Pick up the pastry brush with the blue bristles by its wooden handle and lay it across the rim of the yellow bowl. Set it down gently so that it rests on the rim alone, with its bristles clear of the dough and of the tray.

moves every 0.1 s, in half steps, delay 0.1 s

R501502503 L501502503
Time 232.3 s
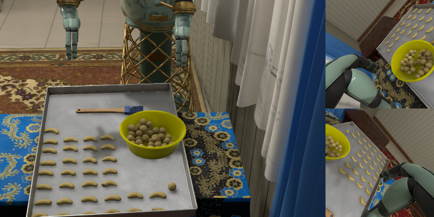C533 R438673599500600500504500400081t513490603i518589604m503590605e462591646 L513676594500600500496500600081t513510603i518411604m503410605e543594644

Rm500499500
Ri498500500m500484499
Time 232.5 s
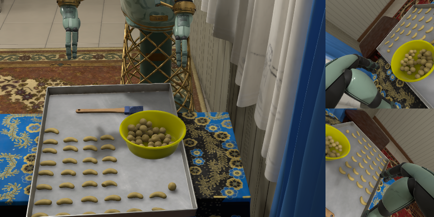C533 R438673600500600500504500400081t513490603i518589604m503590605e462591646 L513676595500600500496500600081t513510603i518411604m503410605e542594644

Ri496500500m500463488
Ri496500500m501453468
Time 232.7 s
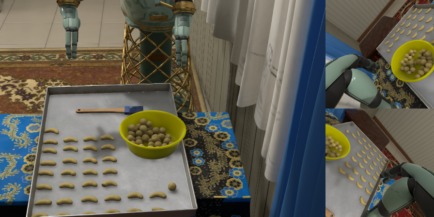C533 R438673600500600500504500400081t513490603i517589604m503579605e462591646 L513676595500600500496500600081t513510603i518411604m503410605e542594644

Ri497500500m502465463
Rm501485474
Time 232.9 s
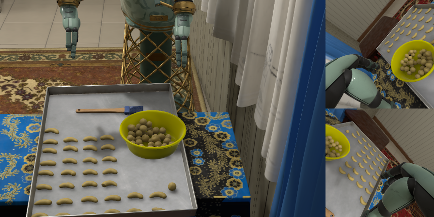C533 R438673600500600500504500400064t513490603i514589604m504544584e462591646 L513676595500600500496500600081t513510603i518411604m503410605e542594644

hold
Rm500499495
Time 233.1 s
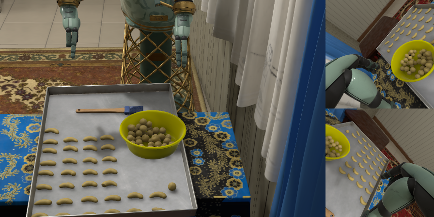C533 R438673600500600500504500400061t513490603i513589604m505537567e462591646 L513676595500600500496500600081t513510603i518411604m503410605e542594644

Rm500500496
R501504503e479490510
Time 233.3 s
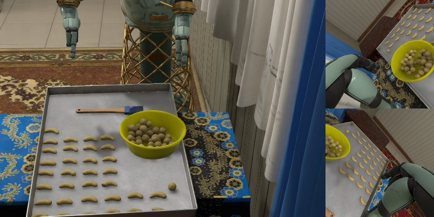C533 R438673600500600500504500400061t513489603i513589604m505536564e462591646 L513676595500600500496500600081t513510603i518411604m503410605e542594644

Re446478524
Re424476532 L501504503
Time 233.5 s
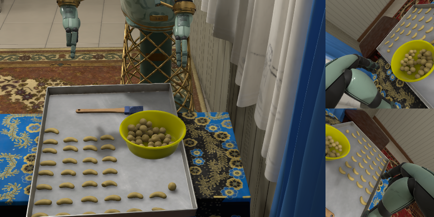C533 R438673600500600500504500400061t513489603i513589604m505537563e461590647 L513676594500600500496500600081t513510603i518411604m503410605e542594644

Re421484532
Re428492529
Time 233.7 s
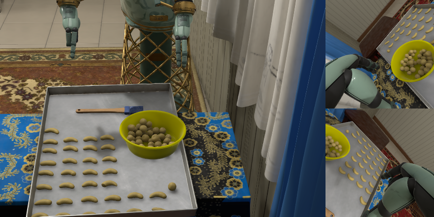C533 R437673600500600500504500400061t513489603i513589604m505537563e453588650 L513676595500600500496500600081t513510603i518411604m503410605e542594644

R502504501e440498522
Re452500516
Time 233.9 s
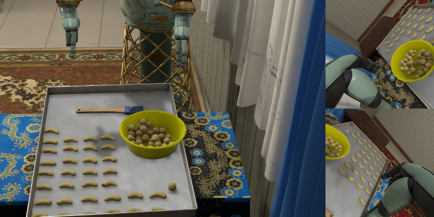C533 R437673599500600500504500400061t513489603i513589604m505537563e445587653 L513676595500600500496500600081t513510603i518411604m503410605e542594644

Re462502514
Re470502512
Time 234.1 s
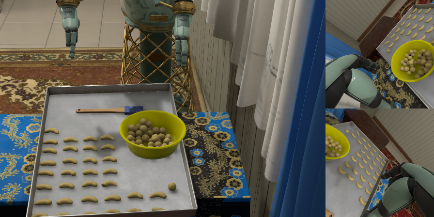C533 R437673599500600500504500400061t513489603i513589604m505537563e439587655 L513676594500600500496500600081t513510603i518411604m503410605e542594644

Re475502510
Re480502508
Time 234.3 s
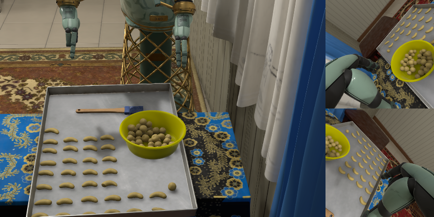C533 R437673599500600500504500400061t513489603i513589604m505537563e438587655 L513676594500600500496500600081t513510603i518411604m503410605e542594644

Re483502507
R504504502t500504501i500497501
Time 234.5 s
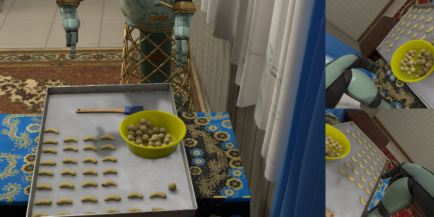C533 R437674599500600500504500400061t513489603i513589604m505537563e436588656 L513676595500600500496500600081t513510603i518411604m503410605e542594644

R511514505t500509500i500490499e499502493
R520526505t500512495i500489496
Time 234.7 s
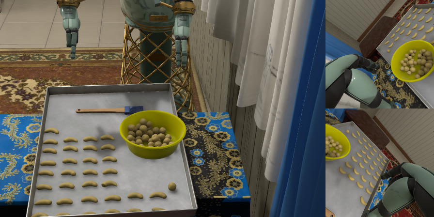C533 R438675600500600500504500400054t513494604i513584605m505537563e435588655 L513676595500600500496500600081t513510603i518411604m503410605e542594644

R532546507t500513489i500487488
R542562510t500512488i500489488
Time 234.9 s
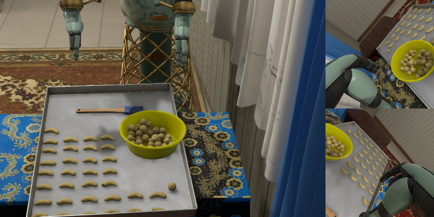C533 R440677600500600500504500400043t513501602i513577602m505537563e436589653 L513676595500600500496500600081t513510603i518411604m503410605e542594644

R550574511t500509492i500492493
R554580513t500506498i500496500m500500499
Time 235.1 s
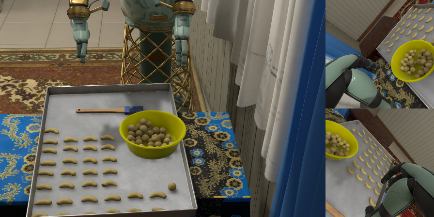C533 R447687601500600500504500400030t513510593i513568593m505537563e444593642 L513676594500600500496500600081t513510603i518411604m503410605e542594644

R554584513t500499499i500500499
R552584512498500499500t500502498i500499498
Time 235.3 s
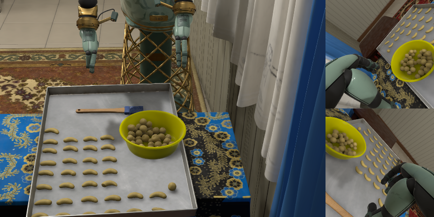C533 R451694602500600501504501400027t513512592i513567594m505537562e447596637 L513676594500600500496500600081t513510603i518411604m503410605e542594644

R550586511t500501498
R546586511t500501500i501496499
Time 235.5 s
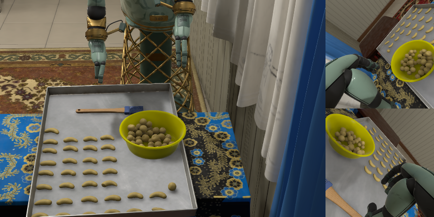C533 R458706604500600500504500400026t513512591i513566591m505537562e456610626 L513676594500600500496500600081t513510603i518411604m503410605e542594644

R538584510t500500499i500499500
R528576507t500501500m500500501e515572474
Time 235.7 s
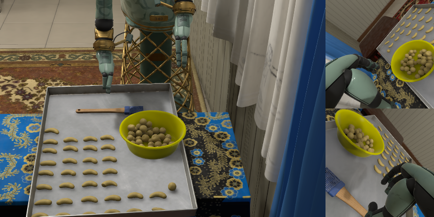C533 R462715604500600500504500400026t513512591i514564591m505537562e461619622 L513676594500600500496500600081t513510603i518411604m503410605e542594644

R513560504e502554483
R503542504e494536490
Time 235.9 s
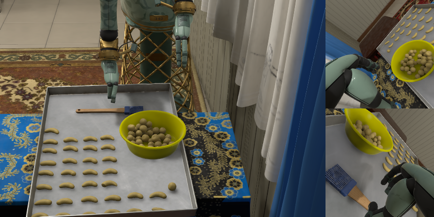C533 R464720605500600500504500400025t513513591i513565591m505537562e461624620 L513676594500600500496500600081t513510603i518411604m503410605e542594644

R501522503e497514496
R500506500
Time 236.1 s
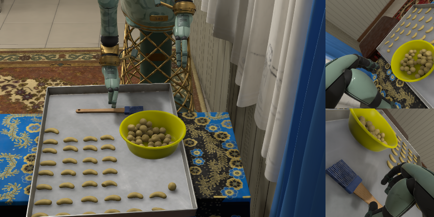C533 R464724605500600500504500400025t513513591i513565591m505537563e461629619 L513676594500600500496500600081t513510603i518411604m503410605e542594644

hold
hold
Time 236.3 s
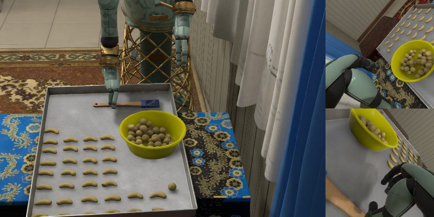C533 R464724605500600500504500400025t513513591i513565591m505537563e461629619 L513676595500600500496500600081t513510603i518411604m503410605e542594644

hold
R512496512t500501500i500499500
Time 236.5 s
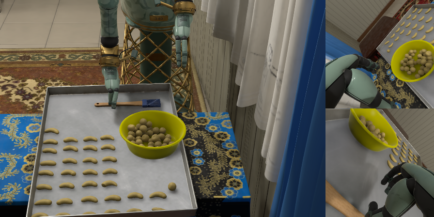C533 R464724605500600500504500400025t513513591i513565591m505537563e461629619 L513676594500600500496500600081t513510603i518411604m503410605e542594644

R526492524500498500500t501505499i501494499m500500498
R543492535500496500500t500501500i500498500m500500499e517490506
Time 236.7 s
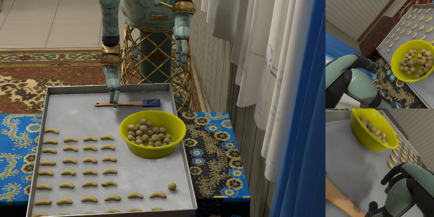C533 R467723607500600500504500400023t513515591i514563591m505537562e463629619 L513676594500600500496500600081t513510603i518411604m503410605e542594644

R553496542500496500500t501506499i501494499m500500498e510500503
R546504538500496500500t500499500i500502500m500500501e503510499
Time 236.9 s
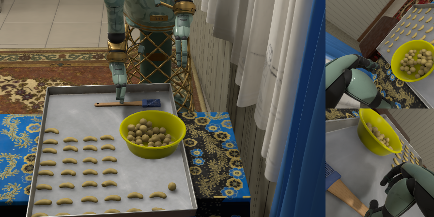C533 R473722612500600500506500400020t513516590i514561591m505537561e465629620 L513676595500600500496500600081t513510603i518411604m503410605e542594644

R533510528t500499500e499514497
R517508515e498506499
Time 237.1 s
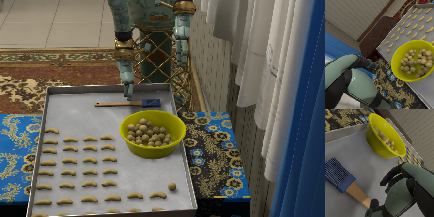C533 R476723614500600500507500400019t514517590i514561591m505537562e465631620 L513676595500600500496500600081t513510603i518411604m503410605e542594644

hold
hold
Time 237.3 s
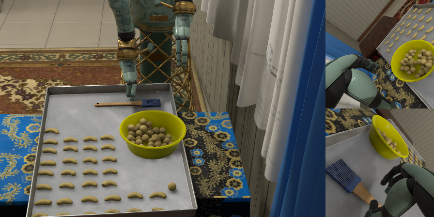C533 R477723615500600500507500400022t513516590i514563591m505537562e465632619 L513676594500600500496500600081t513510603i518411604m503410605e542594644

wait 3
R499504502
hold
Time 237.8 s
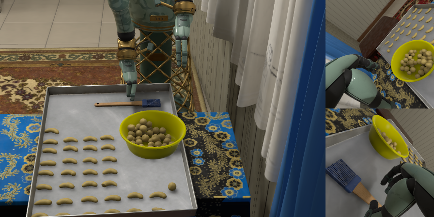C533 R477723615500600500507500400022t513516590i514563591m505537562e465632619 L513676594500600500496500600081t513510603i518411604m503410605e542594644

hold
hold
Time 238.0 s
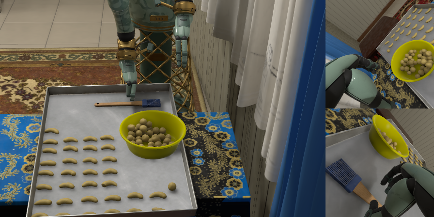C533 R477724615500600500507500400022t513516590i514563591m505537562e465633619 L513676594500600500496500600081t513510603i518411604m503410605e542594644

R500512500t500502500i500499500
R500520500t500504500i500496500m500500498
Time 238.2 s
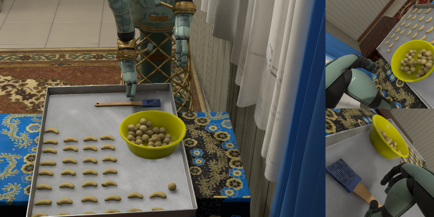C533 R477724615500600500507500400022t513516590i514563591m505537562e465633619 L513676595500600500496500600081t513510603i518411604m503410605e542594644

R502526501t500501500i500499500m501500500
R501528503t500503500i500497500m500500499
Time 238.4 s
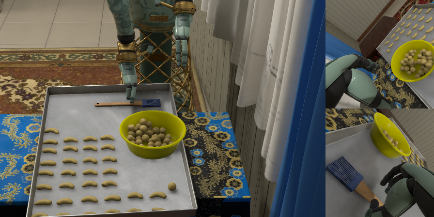C533 R477726615500600500507500400018t513518590i514561591m505537562e465635619 L513676594500600500496500600081t513510603i518411604m503410605e542594644

R499526502t500499500i500501501m500500501
R500524500
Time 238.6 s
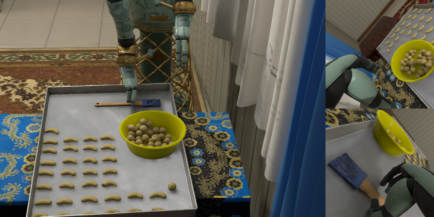C533 R477730615500600500507500400017t513519590i514560591m505537562e465639619 L513676594500600500496500600081t513510603i518411604m503410605e542594644

R500518500
R499512502
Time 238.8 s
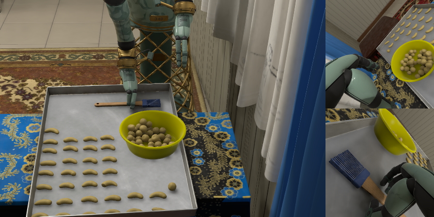C533 R477732615500600500507500400019t513517590i514561592m505537562e466640619 L513676594500600500496500600081t513510603i518411604m503410605e542594644

hold
R501506503
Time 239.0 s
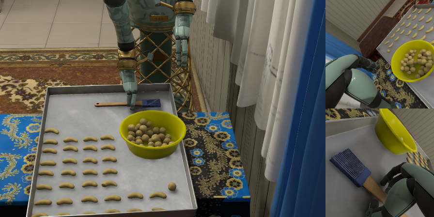C533 R477732615500600499507499400019t513517590i514561591m505537562e466641619 L513676595500600500496500600081t513510603i518411604m503410605e542594644

Rt501504500i500496500
Rt501505500
hold
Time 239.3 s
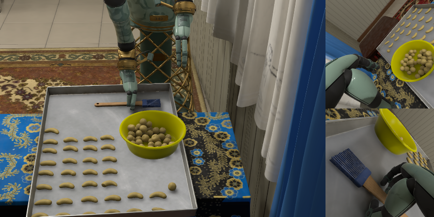C533 R477732615500600499507499400019t513518590i514561591m505537562e466641619 L513676595500600500496500600081t513510603i518411604m503410605e542594644

Ri500496501
Ri500496501
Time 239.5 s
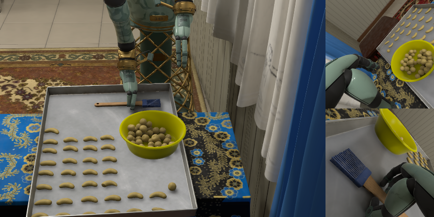C533 R477732615500600499507500400014t514521590i514558591m505537562e466641619 L513676595500600500496500600081t513510603i518411604m503410605e542594644

Rt500502500i500496501
Rt500503501i500496501
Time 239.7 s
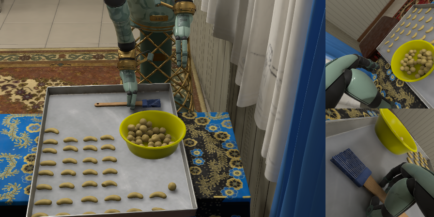C533 R477732615500600499507500400012t514522590i514556591m505537562e466641619 L513676595500600500496500600081t513510603i518411604m503410605e542594644

Ri500496501
Rt500500499i500499500
Rt500502499i500498499m500500498
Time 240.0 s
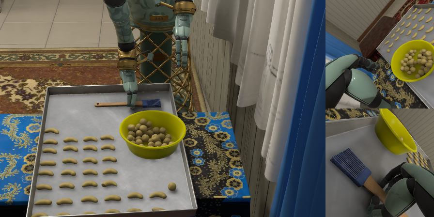C533 R477732615500600499507499400010t514523591i515554591m505537562e466641619 L513676595500600500496500600081t513510603i518411604m503410605e542594644

Rt501505498i501496498m500500497
hold
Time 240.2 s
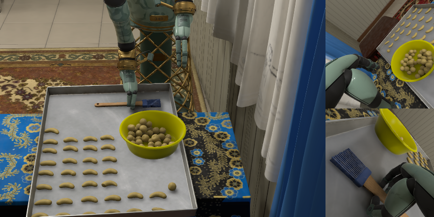C533 R477732615500600500507500400009t514523590i515554591m505537561e466641619 L513676594500600500496500600081t513510603i518411604m503410605e542594644

Rt501506498i501494498m500500497
hold
Rm500500497
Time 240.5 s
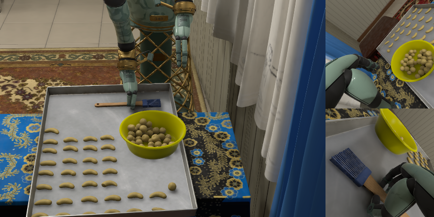C533 R477732615500600500507500400008t514524590i515553590m505537557e466641619 L513676595500600500496500600081t513510603i518411604m503410605e542594644

hold
hold
R499494502m500500498
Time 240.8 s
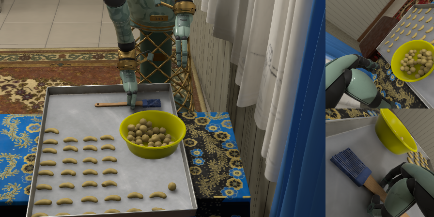C533 R477732615500600500507500400008t514525590i515553590m505537556e466641619 L513676595500600500496500600081t513510603i518411604m503410605e542594644

R499480502
R501462498500498500500
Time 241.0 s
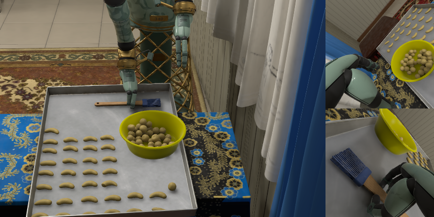C533 R477731615500600500507500400008t515525590i515553591m505537555e466641619 L513676594500600500496500600081t513510603i518411604m503410605e542594644

R503448495500496500500m500501498
R505432489500490500500
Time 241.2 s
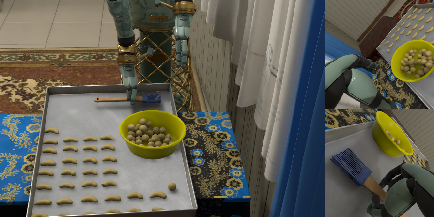C533 R477726615500600500508500400008t515525590i515553591m505537555e465636619 L513676594500600500496500600081t513510603i518411604m503410605e542594644

R510422480500482500500
R516430459500476500500
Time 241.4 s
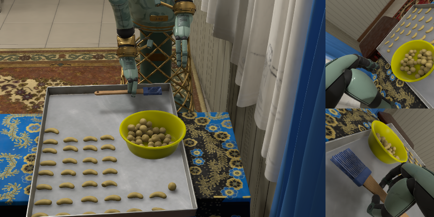C533 R478718613500600500513500401008t515525590i515553591m505538553e465628620 L513676594500600500496500600081t513510603i518411604m503410605e542594644

R527446437500472500500
R532468422500470500500
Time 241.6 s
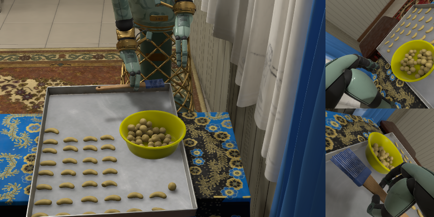C533 R481709605500600500525500403008t515525590i515553591m505538553e462614624 L513676595500600500496500600081t513510603i518411604m503410605e542594644

R536488415500470500500
R536500413498472499500
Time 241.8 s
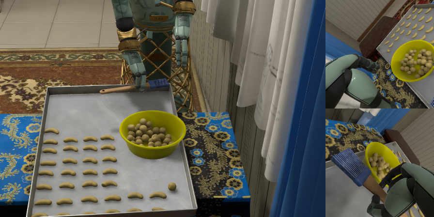C533 R484708598500600501534501406008t515525590i515553591m505538553e461613625 L513676595500600500496500600081t513510603i518411604m503410605e542594644

R535506417498476499500
R528514429500482500500
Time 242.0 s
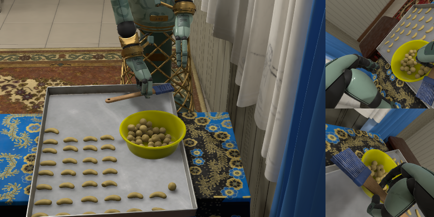C533 R489708586500600500545501411008t515525590i515553591m505538553e460616623 L513676594500600500496500600081t513510603i518411604m503410605e542594644

R522522446500488500500
R514528467498494499500
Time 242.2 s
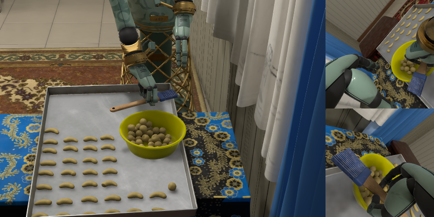C533 R491709581499600501549501413008t515525590i515553591m505538553e461618622 L513676594500600500496500600081t513510603i518411604m503410605e542594644

R508526484
R504516496
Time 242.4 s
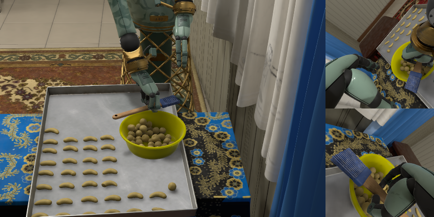C533 R492712578499600501551501414008t515525590i515553591m505538553e461623621 L513676594500600500496500600081t513510603i518411604m503410605e542594644

hold
hold
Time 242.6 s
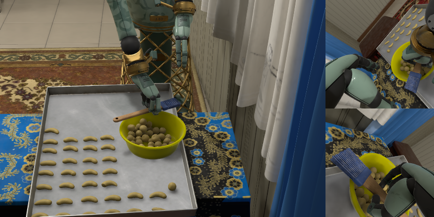C533 R493713577500600500551500414008t515525590i515553591m505538553e461625620 L513676594500600500496500600081t513510603i518411604m503410605e542594644

R499502502
R499504502
R499508502
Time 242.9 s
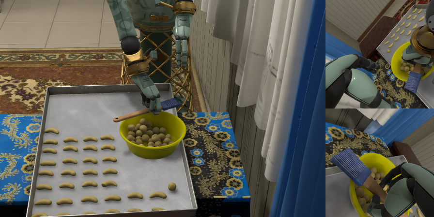C533 R493713577500600500550500414008t515525590i515553591m505538553e461625620 L513676595500600500496500600081t513510603i518411604m503410605e542594644

R499512502
R498514504500498500500
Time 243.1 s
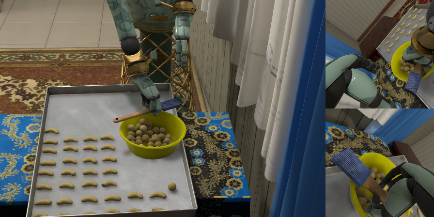C533 R493714577500600500550500414008t515525590i515553591m505538553e461626620 L513676594500600500496500600081t513510603i518411604m503410605e542594644

R499516502
R499514502
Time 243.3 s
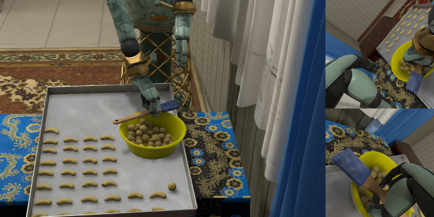C533 R492716578500600500551500414008t515525590i515553591m505538553e461627619 L513676594500600500496500600081t513510603i518411604m503410605e542594644

R499510502
R499506502
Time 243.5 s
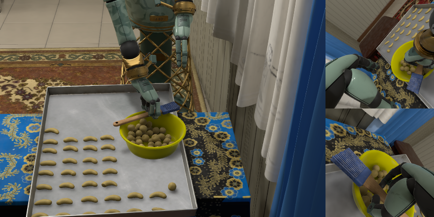C533 R492717578500600500551500414008t515525590i515553591m505538553e461628619 L513676594500600500496500600081t513510603i518411604m503410605e542594644

hold
hold
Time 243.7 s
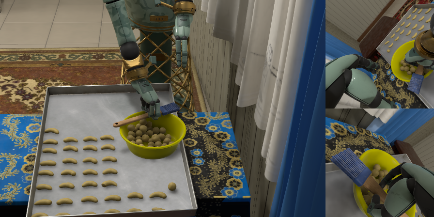C533 R492718578500600500551500414008t515525590i515553591m505538553e461629619 L513676594500600500496500600081t513510603i518411604m503410605e542594644

R500502500
hold
hold
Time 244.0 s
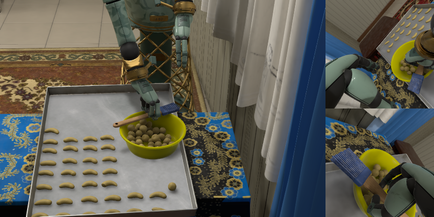C533 R492718577500600500551500414008t515525590i515553591m505538553e461629619 L513676594500600500496500600081t513510603i518411604m503410605e542594644

Rt500503499i501495499
Rt500501500i500498500
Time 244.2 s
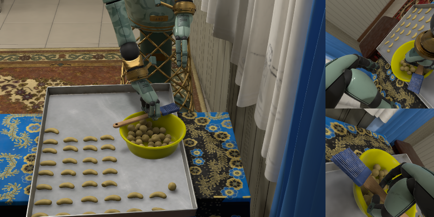C533 R492718577500600500551500414008t515524590i515553591m505538553e461629619 L513676594500600500496500600081t513510603i518411604m503410605e542594644

Rt500499500i500501500
Rt500498500i500502499
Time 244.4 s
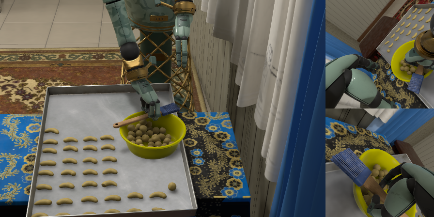C533 R492718577500600500551500414009t515524590i515554592m505538553e461629619 L513676594500600500496500600081t513510603i518411604m503410605e542594644

Rt500496500i500503499
Rt500496501i500503500
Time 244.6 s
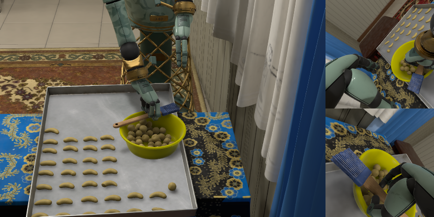C533 R492718577500600500551500414011t515523590i515555591m505538553e461629619 L513676594500600500496500600081t513510603i518411604m503410605e542594644

Rt499498500m500500501
Ri499502501m500499504
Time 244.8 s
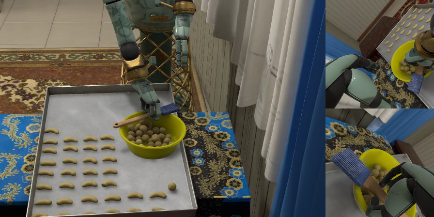C533 R492718577500600500551500414014t515521591i515557591m505538553e461629619 L513676594500600500496500600081t513510603i518411604m503410605e542594644

R501500503t499497499i499505500m500499506
R501494503t499493500i499508500m500499506
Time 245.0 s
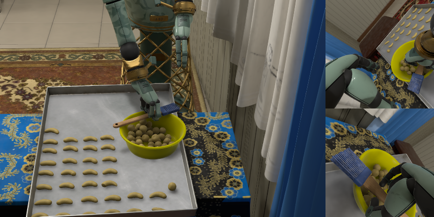C533 R492718577500600500551500414015t514520590i514558591m505537555e461629619 L513676594500600500496500600081t513510603i518411604m503410605e542594644

R499486502t500496500i500504500m500500505
R499474502t499492501i499509502
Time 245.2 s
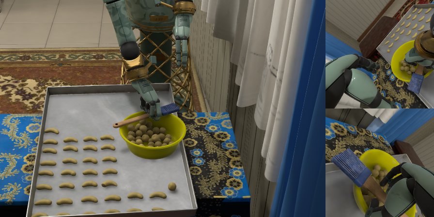C533 R492717578500600500551500414022t513516590i514564591m505536560e461627619 L513676594500600500496500600081t513510603i518411604m503410605e542594644

R498462504t499488508i499512508m500500502
R496450509
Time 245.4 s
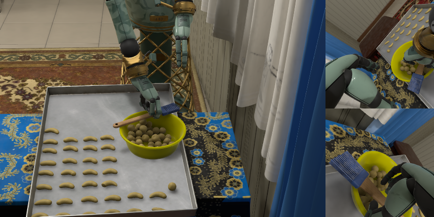C533 R492714578500600500551500414025t513514591i513566592m505537561e461626620 L513676594500600500496500600081t513510603i518411604m503410605e542594644

R492440516
R483438530t500497502
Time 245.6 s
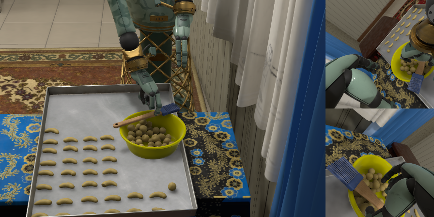C533 R492707579500600500551500414039t512504597i513576599m505536562e460617622 L513676594500600500496500600081t513510603i518411604m503410605e542594644

R476444539
R475456541
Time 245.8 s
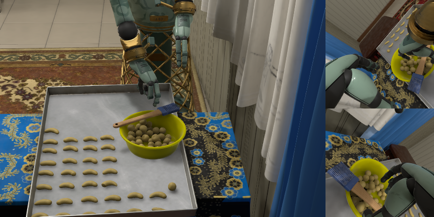C533 R490700582500600500551500414041t512503598i513576599m505536562e457610626 L513676594500600500496500600081t513510603i518411604m503410605e542594644

R476470539
R482480531
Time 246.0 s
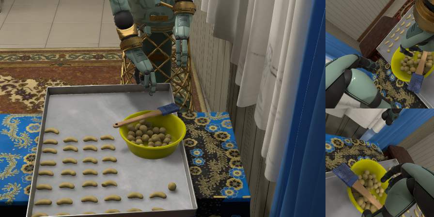C533 R487695587500600500551500414041t513502599i513576599m505536562e455606629 L513676595500600500496500600081t513510603i518411604m503410605e542594644

R488488523
R494496513
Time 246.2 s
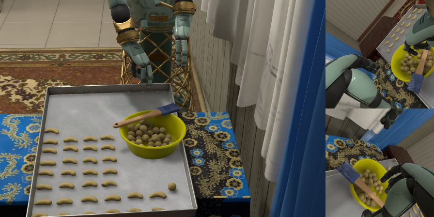C533 R485693590500600500551500414041t513502599i513576599m505536562e453603630 L513676595500600500496500600081t513510603i518411604m503410605e542594644

hold
hold
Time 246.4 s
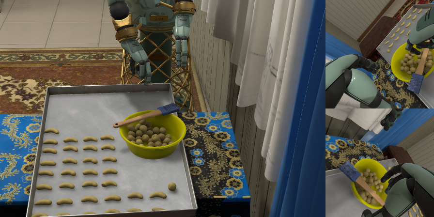C533 R485693591500600500551500414041t513502599i513576599m505536562e453603630 L513676595500600500496500600081t513510603i518411604m503410605e542594644

hold
hold
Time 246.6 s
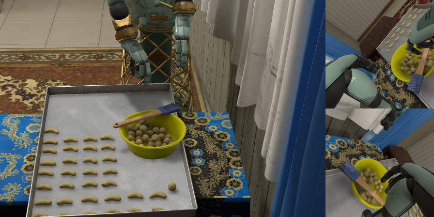C533 R485693591500600500551500414041t513502599i513576599m505536562e453603630 L513676594500600500496500600081t513510603i518411604m503410605e542594644

hold
hold
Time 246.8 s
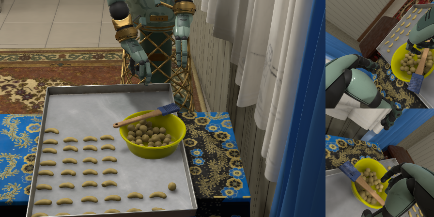C533 R485693591500600500551500414041t513502599i513576599m505536562e453603630 L513676594500600500496500600081t513510603i518411604m503410605e542594644

hold
hold
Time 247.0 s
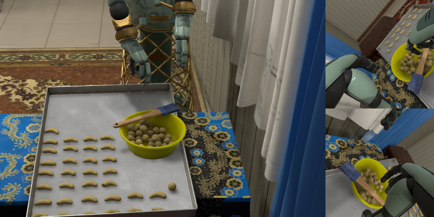C533 R485693591500600500551500414041t513502599i513576599m505536562e453603630 L513676594500600500496500600081t513510603i518411604m503410605e542594644

hold
hold
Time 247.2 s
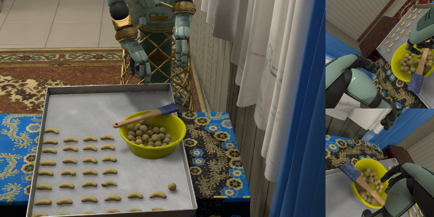C533 R485693591500600500551500414041t513502599i513576599m505536562e453603630 L513676594500600500496500600081t513510603i518411604m503410605e542594644

done
